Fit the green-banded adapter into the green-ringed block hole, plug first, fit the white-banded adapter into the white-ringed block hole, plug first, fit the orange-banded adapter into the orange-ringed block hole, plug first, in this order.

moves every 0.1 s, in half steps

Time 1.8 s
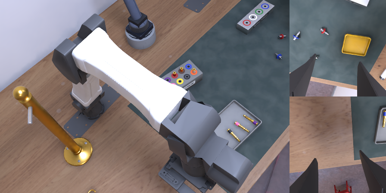C560 R502666298499600501565500576075 L598666411498600501565500576075

R500500500500500500497
R497500511499496498500
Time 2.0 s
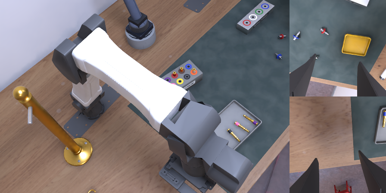C560 R502666298499600501565499576072 L598666411498600501565500576075

R495502526499492494493
R489502551497484488500
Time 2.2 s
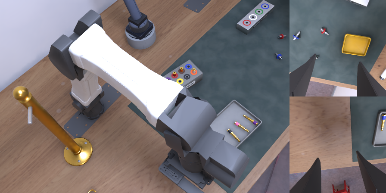C560 R501667301501600501562498578065 L598666411498600501565500576075

R484500576494476483493
R477498592492472479500
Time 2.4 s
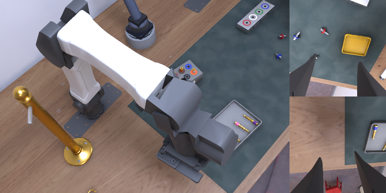C560 R500667309508600499555497584058 L598666411498600501565500576075

R474498599492470476492
R473500604492470476500
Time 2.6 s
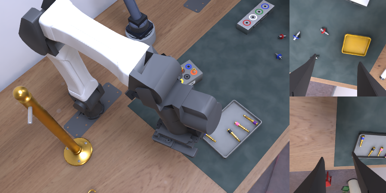C560 R498667318517598497546495589050 L598666411498600501565500576075

R473502611493470478493
R471502612492470479500
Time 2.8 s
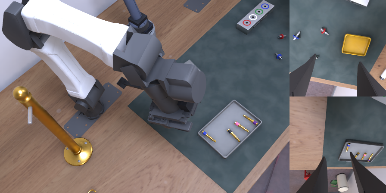C560 R496667329526597497535494593043 L598666411498600501565500576075

R469504609492470479492
R468506607492470479500
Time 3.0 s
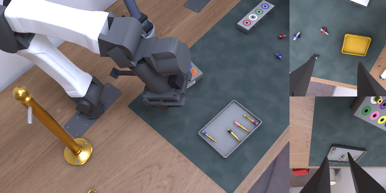C560 R493667340534594497524494597035 L598666411498600501565500576075

R467510605492470479494
R471508586490472480500
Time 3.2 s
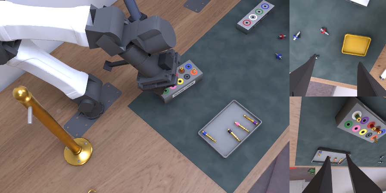C560 R491668350542591499512495599029 L598666411498600501565500576075

R478506559491474482500
R484506543492482486500
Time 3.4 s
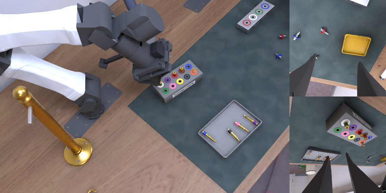C560 R489668355548588501503498600029 L598666411498600501565500576075

R486512549496492493500
R488518545499498498500
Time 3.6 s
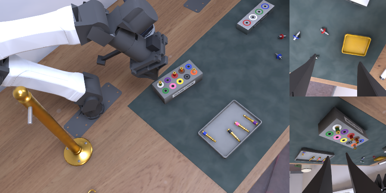C560 R488669360549587501500498600029 L598666411498600501565500576075

R493522530
R497518514
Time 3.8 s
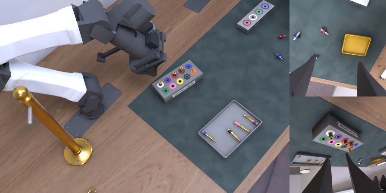C560 R487671362549587501500498600029 L598666411498600501565500576075

R499510506
R499504503
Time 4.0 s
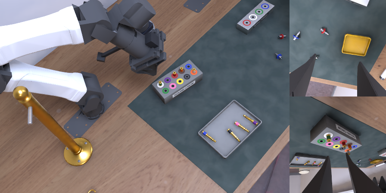C560 R487672363549587501501498600029 L598666411498600501565500576075

hold
hold
R499504498
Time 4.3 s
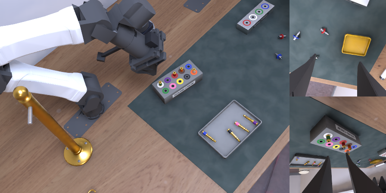C560 R487672363549587501500498600029 L598666411498600501565500576075

R501514494498500504500
R504526491496498505500
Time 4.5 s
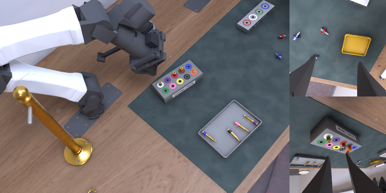C560 R487673363548587501500499600029 L598666411498600501565500576075

R509538485494498509500
R511546484493496511500
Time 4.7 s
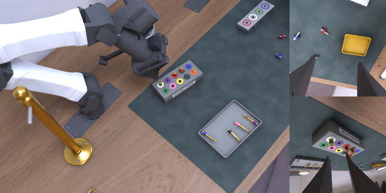C560 R488676361546589499500501600029 L598666411498600501565500576075

R509544488495496510500
R504540491
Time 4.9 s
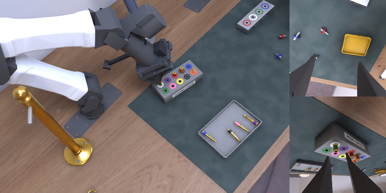C560 R489680360543590497499504600029 L598666411498600501565500576075

R501530494499498503500
R501522497
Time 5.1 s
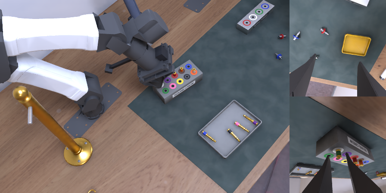C560 R489683359542591497499504600029 L598666411498600501565500576075

R500514500
hold
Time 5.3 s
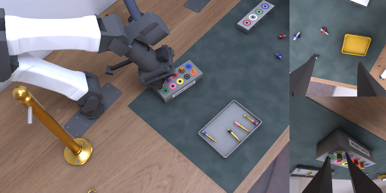C560 R489684359542591497498504600029 L598666411498600501565500576075

hold
R498502501
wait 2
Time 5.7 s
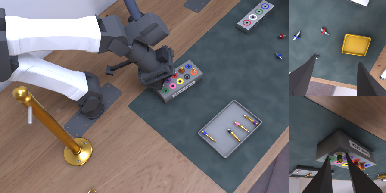C560 R489685359542591497498504600029 L598666411498600501565500576075

R503502505502498499495
R508500509503498498471
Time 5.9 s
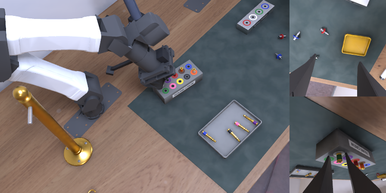C560 R490685359543590498498504600016 L598666411498600501565500576075

R507500507
hold
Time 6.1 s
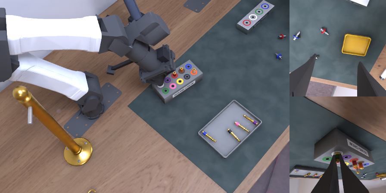C560 R490685360543590498498503600008 L598666411498600501565500576075

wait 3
R504484502
R506466501499500498500
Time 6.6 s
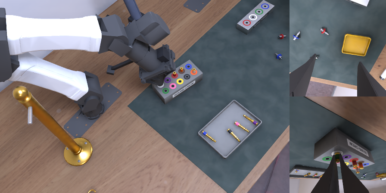C560 R490684360543590498498503600008 L598666411498600501565500576075

R507448500
R508442495499502498500
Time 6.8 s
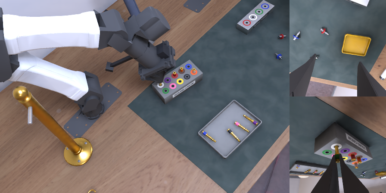C560 R490680360542591498498504600008 L598666411498600501565500576075

R519452481502502499500
R529472470503500498500
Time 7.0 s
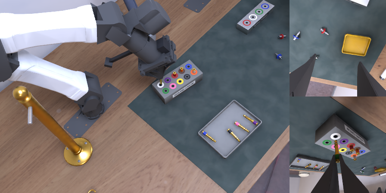C560 R492674359543590498498503600008 L598666411498600501565500576075

R521498473
R508512486500498500500
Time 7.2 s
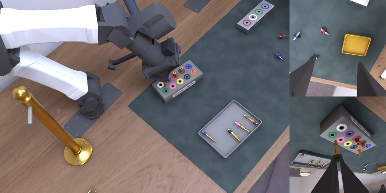C560 R494674356543590499498502600008 L598666411498600501565500576075

R503512493
hold
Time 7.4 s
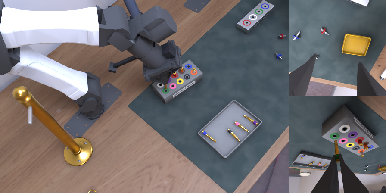C560 R494675355543590498498503600008 L598666411498600501565500576075

hold
hold
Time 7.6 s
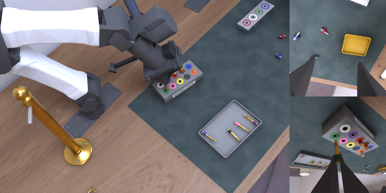C560 R494675355543590498498503600008 L598666411498600501565500576075

R497506499503500501500
R496510500
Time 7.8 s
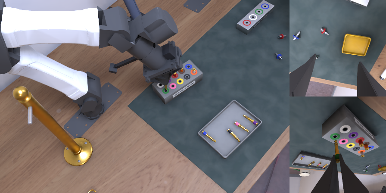C560 R494676355542591499498502600008 L598666411498600501565500576075

R496514500
R496512500
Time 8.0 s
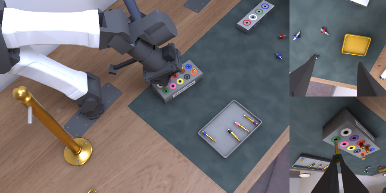C560 R493677355542591499498502600008 L598666411498600501565500576075

R498512501
R498514501
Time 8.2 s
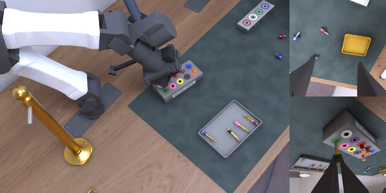C560 R494678355543590499498502600008 L598666411498600501565500576075

R498522501
R497528502501498502500
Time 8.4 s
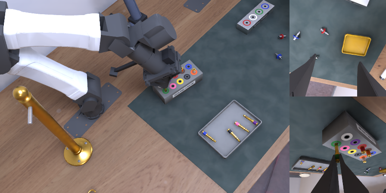C560 R494680355543590499498502600008 L598666411498600501565500576075

R497530502
R498528504
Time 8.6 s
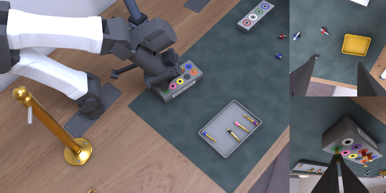C560 R494683355543590500498502600008 L598666411498600501565500576075

R498524501
R498520501
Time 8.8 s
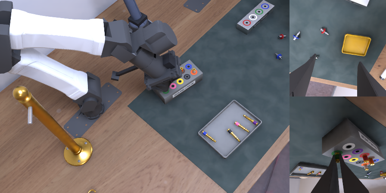C560 R494685355543590500498502600008 L598666411498600501565500576075

R497512502500498500500
hold
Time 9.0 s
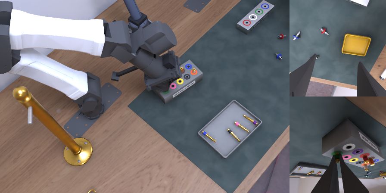C560 R494685355543590500497502600008 L598666411498600501565500576075

hold
R499506498501500502512
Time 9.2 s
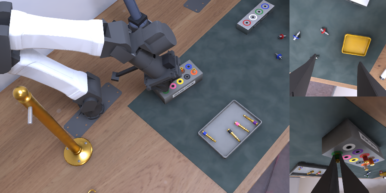C560 R494685355543590500497502600008 L598666411498600501565500576075

R500502496502500499500
R501500497502500499500
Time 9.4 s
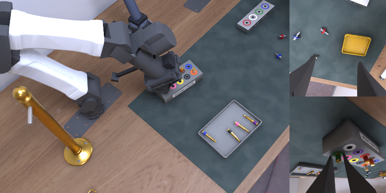C560 R494685355543590500497501600020 L598666411498600501565500576075

R501500497
hold
hold
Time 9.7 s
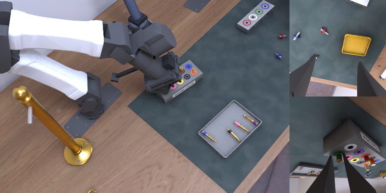C560 R494685354543590500498501600020 L598666411498600501565500576075

hold
hold
R500482500500500500505
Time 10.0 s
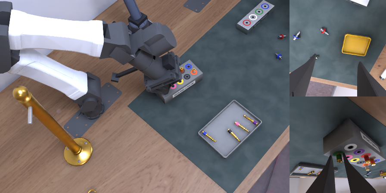C560 R493685355543590500497501600022 L598666411498600501565500576075

R503464501500500500508
R522460512
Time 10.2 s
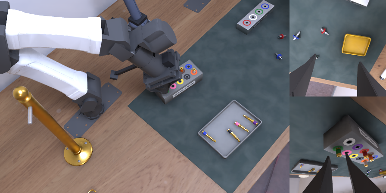C560 R494681355543590500497501600028 L598666411498600501565500576075

R547468527500502500500
R574488543498500501500
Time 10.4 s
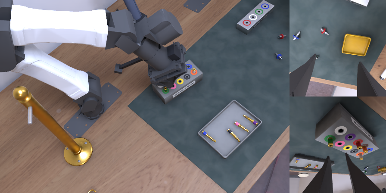C560 R499678358543590500498501600028 L598666411498600501565500576075

R590504550
R586514550497500499500
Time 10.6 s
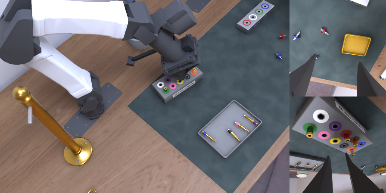C560 R508679363543590499498502600028 L598666411498600501565500576075

R569516542
R545520531
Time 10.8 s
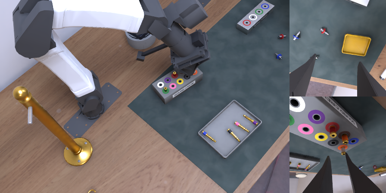C560 R513680367543590498498503600028 L598666411498600501565500576075

R525522517498498501500
R510516508
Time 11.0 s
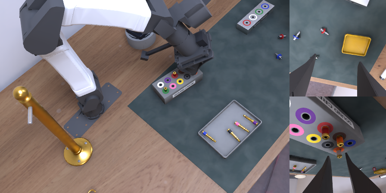C560 R515683368542591498497503600028 L598666411498600501565500576075

R505506504500500500500
hold
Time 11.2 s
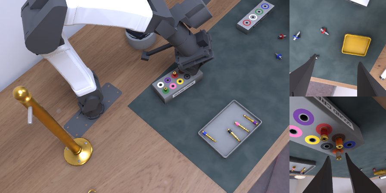C560 R515683368542591498498503600028 L598666411498600501565500576075

R504500502
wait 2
R506500501499500498500
R509502504500500496472
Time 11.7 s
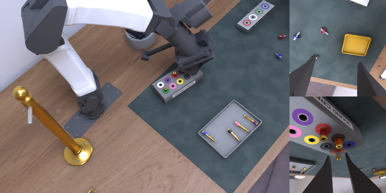C560 R515683368542591498497503600028 L598666411498600501565500576075

hold
hold
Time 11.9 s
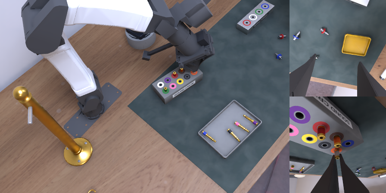C560 R516683369543590498497503600008 L598666411498600501565500576075

hold
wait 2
R504482500
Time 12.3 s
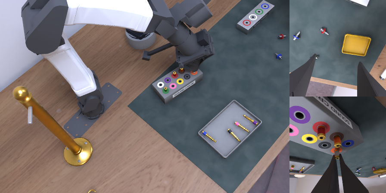C560 R516683369543590498497503600007 L598666411498600501565500576075

R506460499501502497500
R507440500
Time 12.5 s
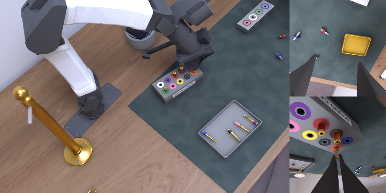C560 R516680368543590498498503600007 L598666411498600501565500576075

R504432500
R492436495
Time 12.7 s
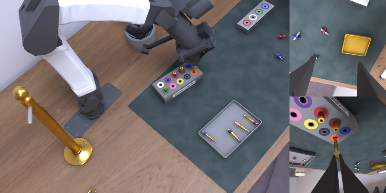C560 R516674368544590498498503600007 L598666411498600501565500576075

R472448489
R442470482500500500500
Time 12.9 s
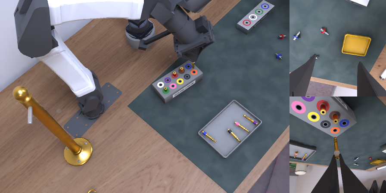C560 R514669367544590498498503600007 L598666411498600501565500576075

R419486475499500503500
R407502471
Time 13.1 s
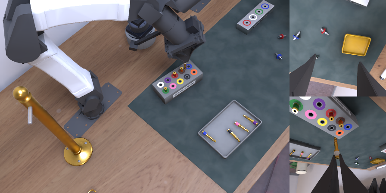C560 R507668365544590498498503600007 L598666411498600501565500576075

R410510469
R426518475
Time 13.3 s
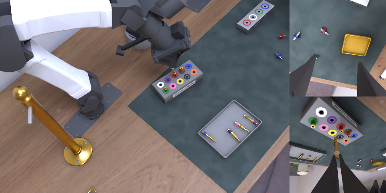C560 R498668362544590498498503600007 L598666411498600501565500576075

R446522484
R468526494
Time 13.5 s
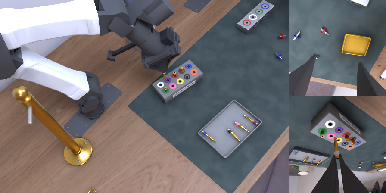C560 R493670360544590498498503600007 L598666411498600501565500576075

R483524499
R493516500
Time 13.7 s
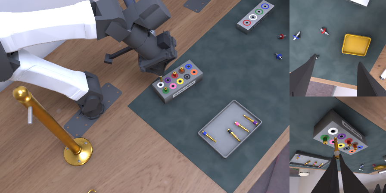C560 R491673360543590498498503600007 L598666411498600501565500576075

hold
hold
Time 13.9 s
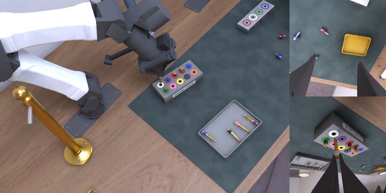C560 R491674360543590498498503600007 L598666411498600501565500576075

hold
R500506500502500499500
R499510498
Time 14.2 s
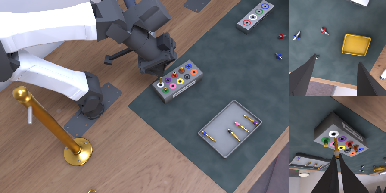C560 R491674360543590498498503600007 L598666411498600501565500576075

R497514499
R497516499
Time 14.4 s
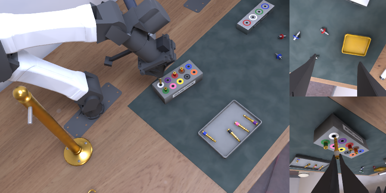C560 R491675360543590498498503600007 L598666411498600501565500576075

R497524499500498500500
R500530500
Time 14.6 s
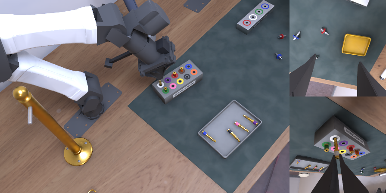C560 R491677360543590498498503600007 L598666411498600501565500576075

R498534504
R498534504
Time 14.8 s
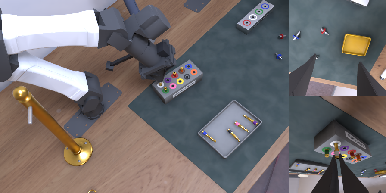C560 R491680360543590498497503600007 L598666411498600501565500576075

R498526504502500499500
R500518504
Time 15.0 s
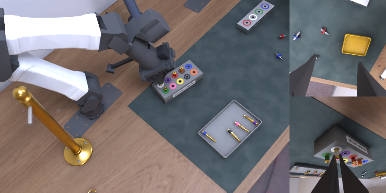C560 R490683360543590498497503600007 L598666411498600501565500576075

hold
hold
R499502503502500499513
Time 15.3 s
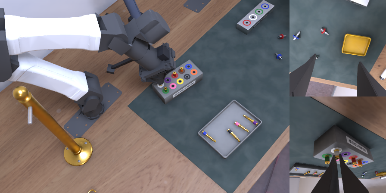C560 R491683360543590498497503600007 L598666411498600501565500576075

R499498503501500497500
R498498504
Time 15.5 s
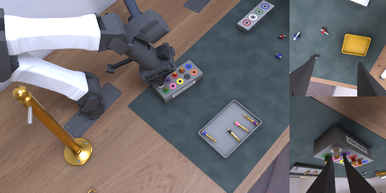C560 R491683360544590498498503600020 L598666411498600501565500576075

R498500501
hold
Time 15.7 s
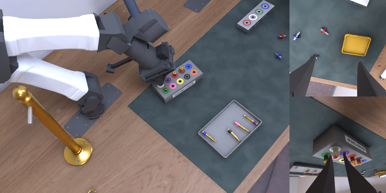C560 R491683360545589499497503600020 L598666411498600501565500576075

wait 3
R497482499500500500505
R504466502500500500508
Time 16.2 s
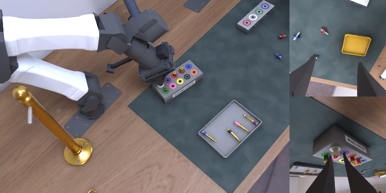C560 R490682360544590498498503600020 L598666411498600501565500576075

R532464520498500501500
R561474537
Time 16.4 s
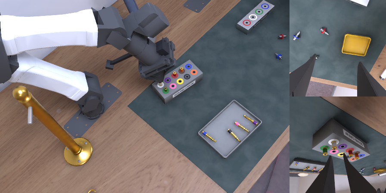C560 R492678361544590498497503600020 L598666411498600501565500576075

R576488547
R574496543
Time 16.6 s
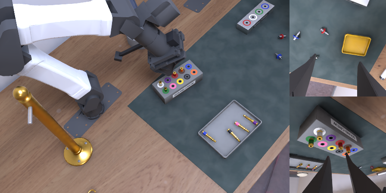C560 R499676366544590498498504600028 L598666411498600501565500576075

R552506531
R530514519
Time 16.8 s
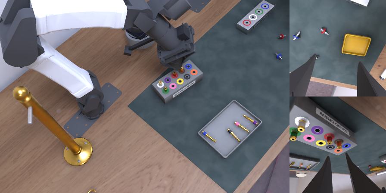C560 R505677369544590498498504600028 L598666411498600501565500576075

R514512508
hold
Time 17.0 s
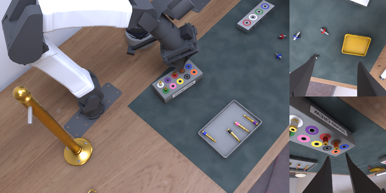C560 R506678370544590498498504600028 L598666411498600501565500576075

hold
R501502502498498501500
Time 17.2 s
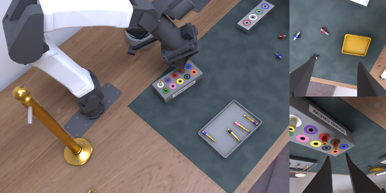C560 R506678370544590498498504600028 L598666411498600501565500576075

hold
hold
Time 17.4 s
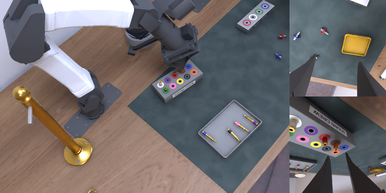C560 R506679370543590498497504600028 L598666411498600501565500576075

R503510498
R505520497497498499500
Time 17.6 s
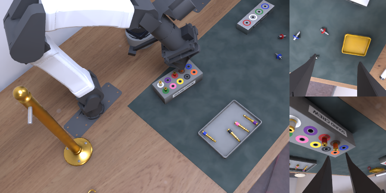C560 R507679370544590498497504600028 L598666411498600501565500576075

R502528499
R502528499
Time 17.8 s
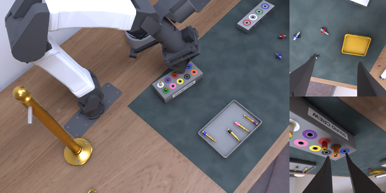C560 R507682370544590497496505600028 L598666411498600501565500576075

R499520498
hold
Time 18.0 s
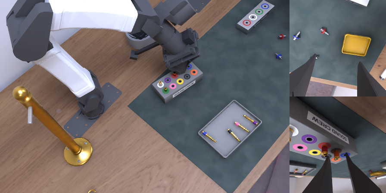C560 R507684370544590497496505600028 L598666411498600501565500576075

R499504498500500500500
R500502500500500500472
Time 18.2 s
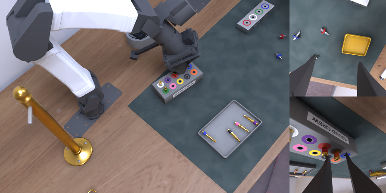C560 R507684370544590497497505600026 L598666411498600501565500576075

hold
hold
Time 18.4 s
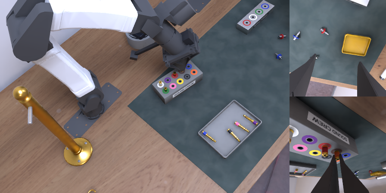C560 R507684370544590497497505600008 L598666411498600501565500576075

hold
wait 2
R503484501
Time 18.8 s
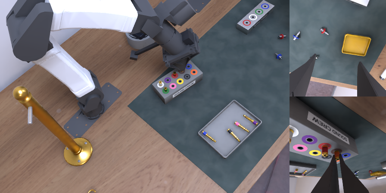C560 R507684370544590497497505600007 L598666411498600501565500576075

R504468500499498498500
R504452500
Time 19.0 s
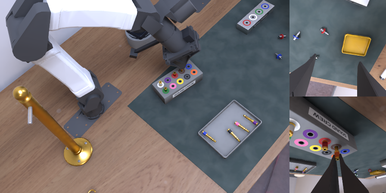C560 R507680370543590497496505600007 L598666411498600501565500576075

R507446496
R517446497
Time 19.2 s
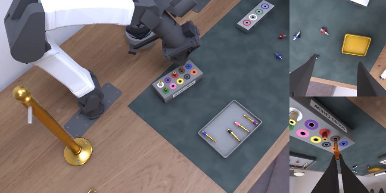C560 R508675370544590497496505600007 L598666411498600501565500576075

R529456494502502499500
R541478494
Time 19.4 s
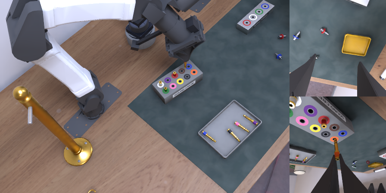C560 R511671369544590497497505600007 L598666411498600501565500576075

R545498493
R532512494
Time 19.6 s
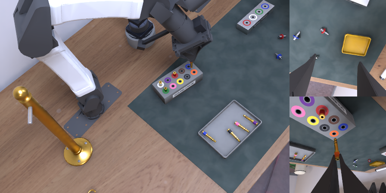C560 R515672369543590497497505600007 L598666411498600501565500576075

R517516497
hold
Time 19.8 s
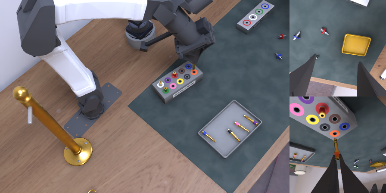C560 R516673368544590497497505600007 L598666411498600501565500576075

hold
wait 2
R502512499
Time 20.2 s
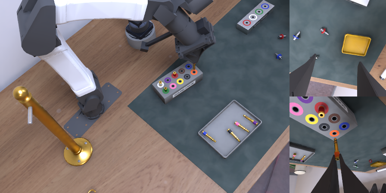C560 R516673368544590497497505600007 L598666411498600501565500576075

R501518497
R500520500
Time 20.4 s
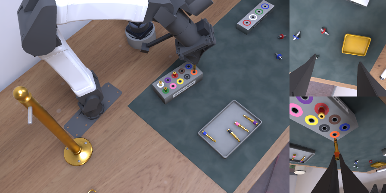C560 R516675368544590497497505600007 L598666411498600501565500576075

R501518502
R504524502
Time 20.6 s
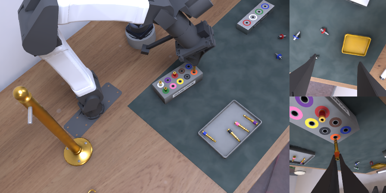C560 R516676368544590497497505600007 L598666411498600501565500576075

R503530501
R504536500
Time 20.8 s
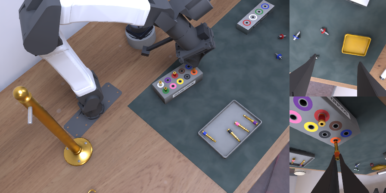C560 R516679368544590497497505600008 L598666411498600501565500576075

R504536502
R504526502
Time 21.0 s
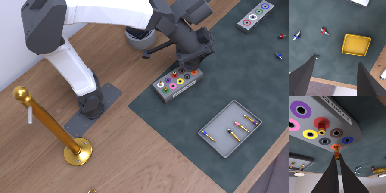C560 R516682369543590497497505600008 L598666411498600501565500576075

R504516500
R504508500
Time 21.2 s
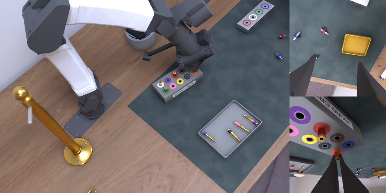C560 R516684368543590497497505600008 L598666411498600501565500576075

hold
hold
R506502501501498497512
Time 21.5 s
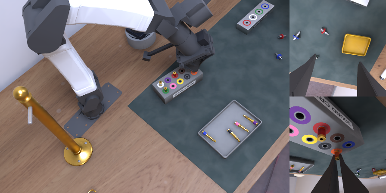C560 R516684368543590497497505600008 L598666411498600501565500576075

R506498501499498498500
R506498501
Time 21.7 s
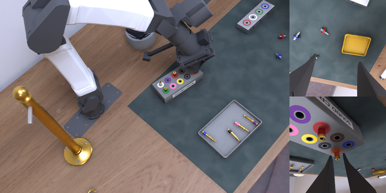C560 R516684369544590497496505600020 L598666411498600501565500576075

hold
hold
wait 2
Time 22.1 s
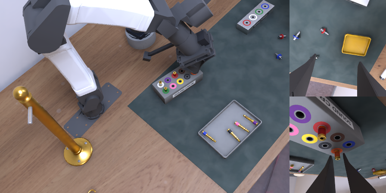C560 R516684368543590497496505600020 L598666411498600501565500576075

R504480500
R502460499502500499500
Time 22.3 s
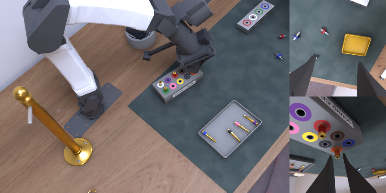C560 R517682368543590497496505600020 L598666411498600501565500576075

R496442500
R487432501
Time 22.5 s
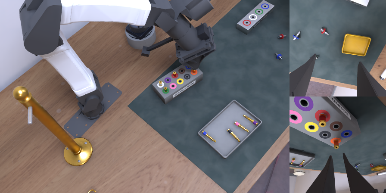C560 R516676368543590497496505600020 L598666411498600501565500576075

R478430499
R473434498
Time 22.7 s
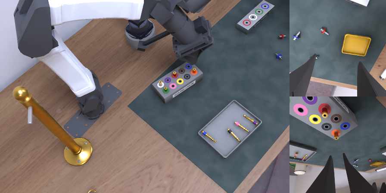C560 R514670368544590497496505600020 L598666411498600501565500576075

R474450500
R481466500
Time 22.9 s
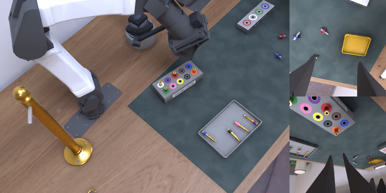C560 R511665368544590498496505600020 L598666411498600501565500576075

R490482499498502501500
hold
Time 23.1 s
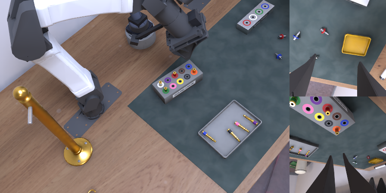C560 R510664368543590497496505600020 L598666411498600501565500576075

hold
hold
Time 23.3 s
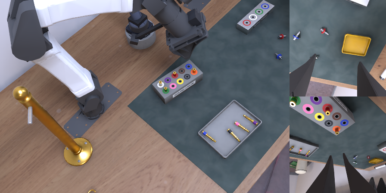C560 R510664368543590497497505600020 L598666411498600501565500576075

hold
hold
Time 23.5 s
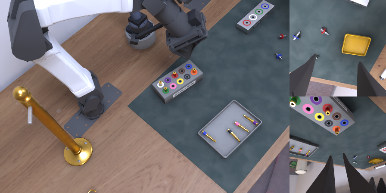C560 R510664368543590497497505600020 L598666411498600501565500576075

hold
hold
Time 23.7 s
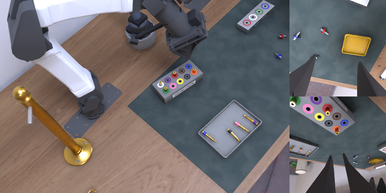C560 R510664368543590497497505600020 L598666411498600501565500576075

hold
hold
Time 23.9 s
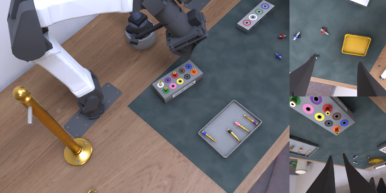C560 R510664368543590497497505600020 L598666411498600501565500576075

done
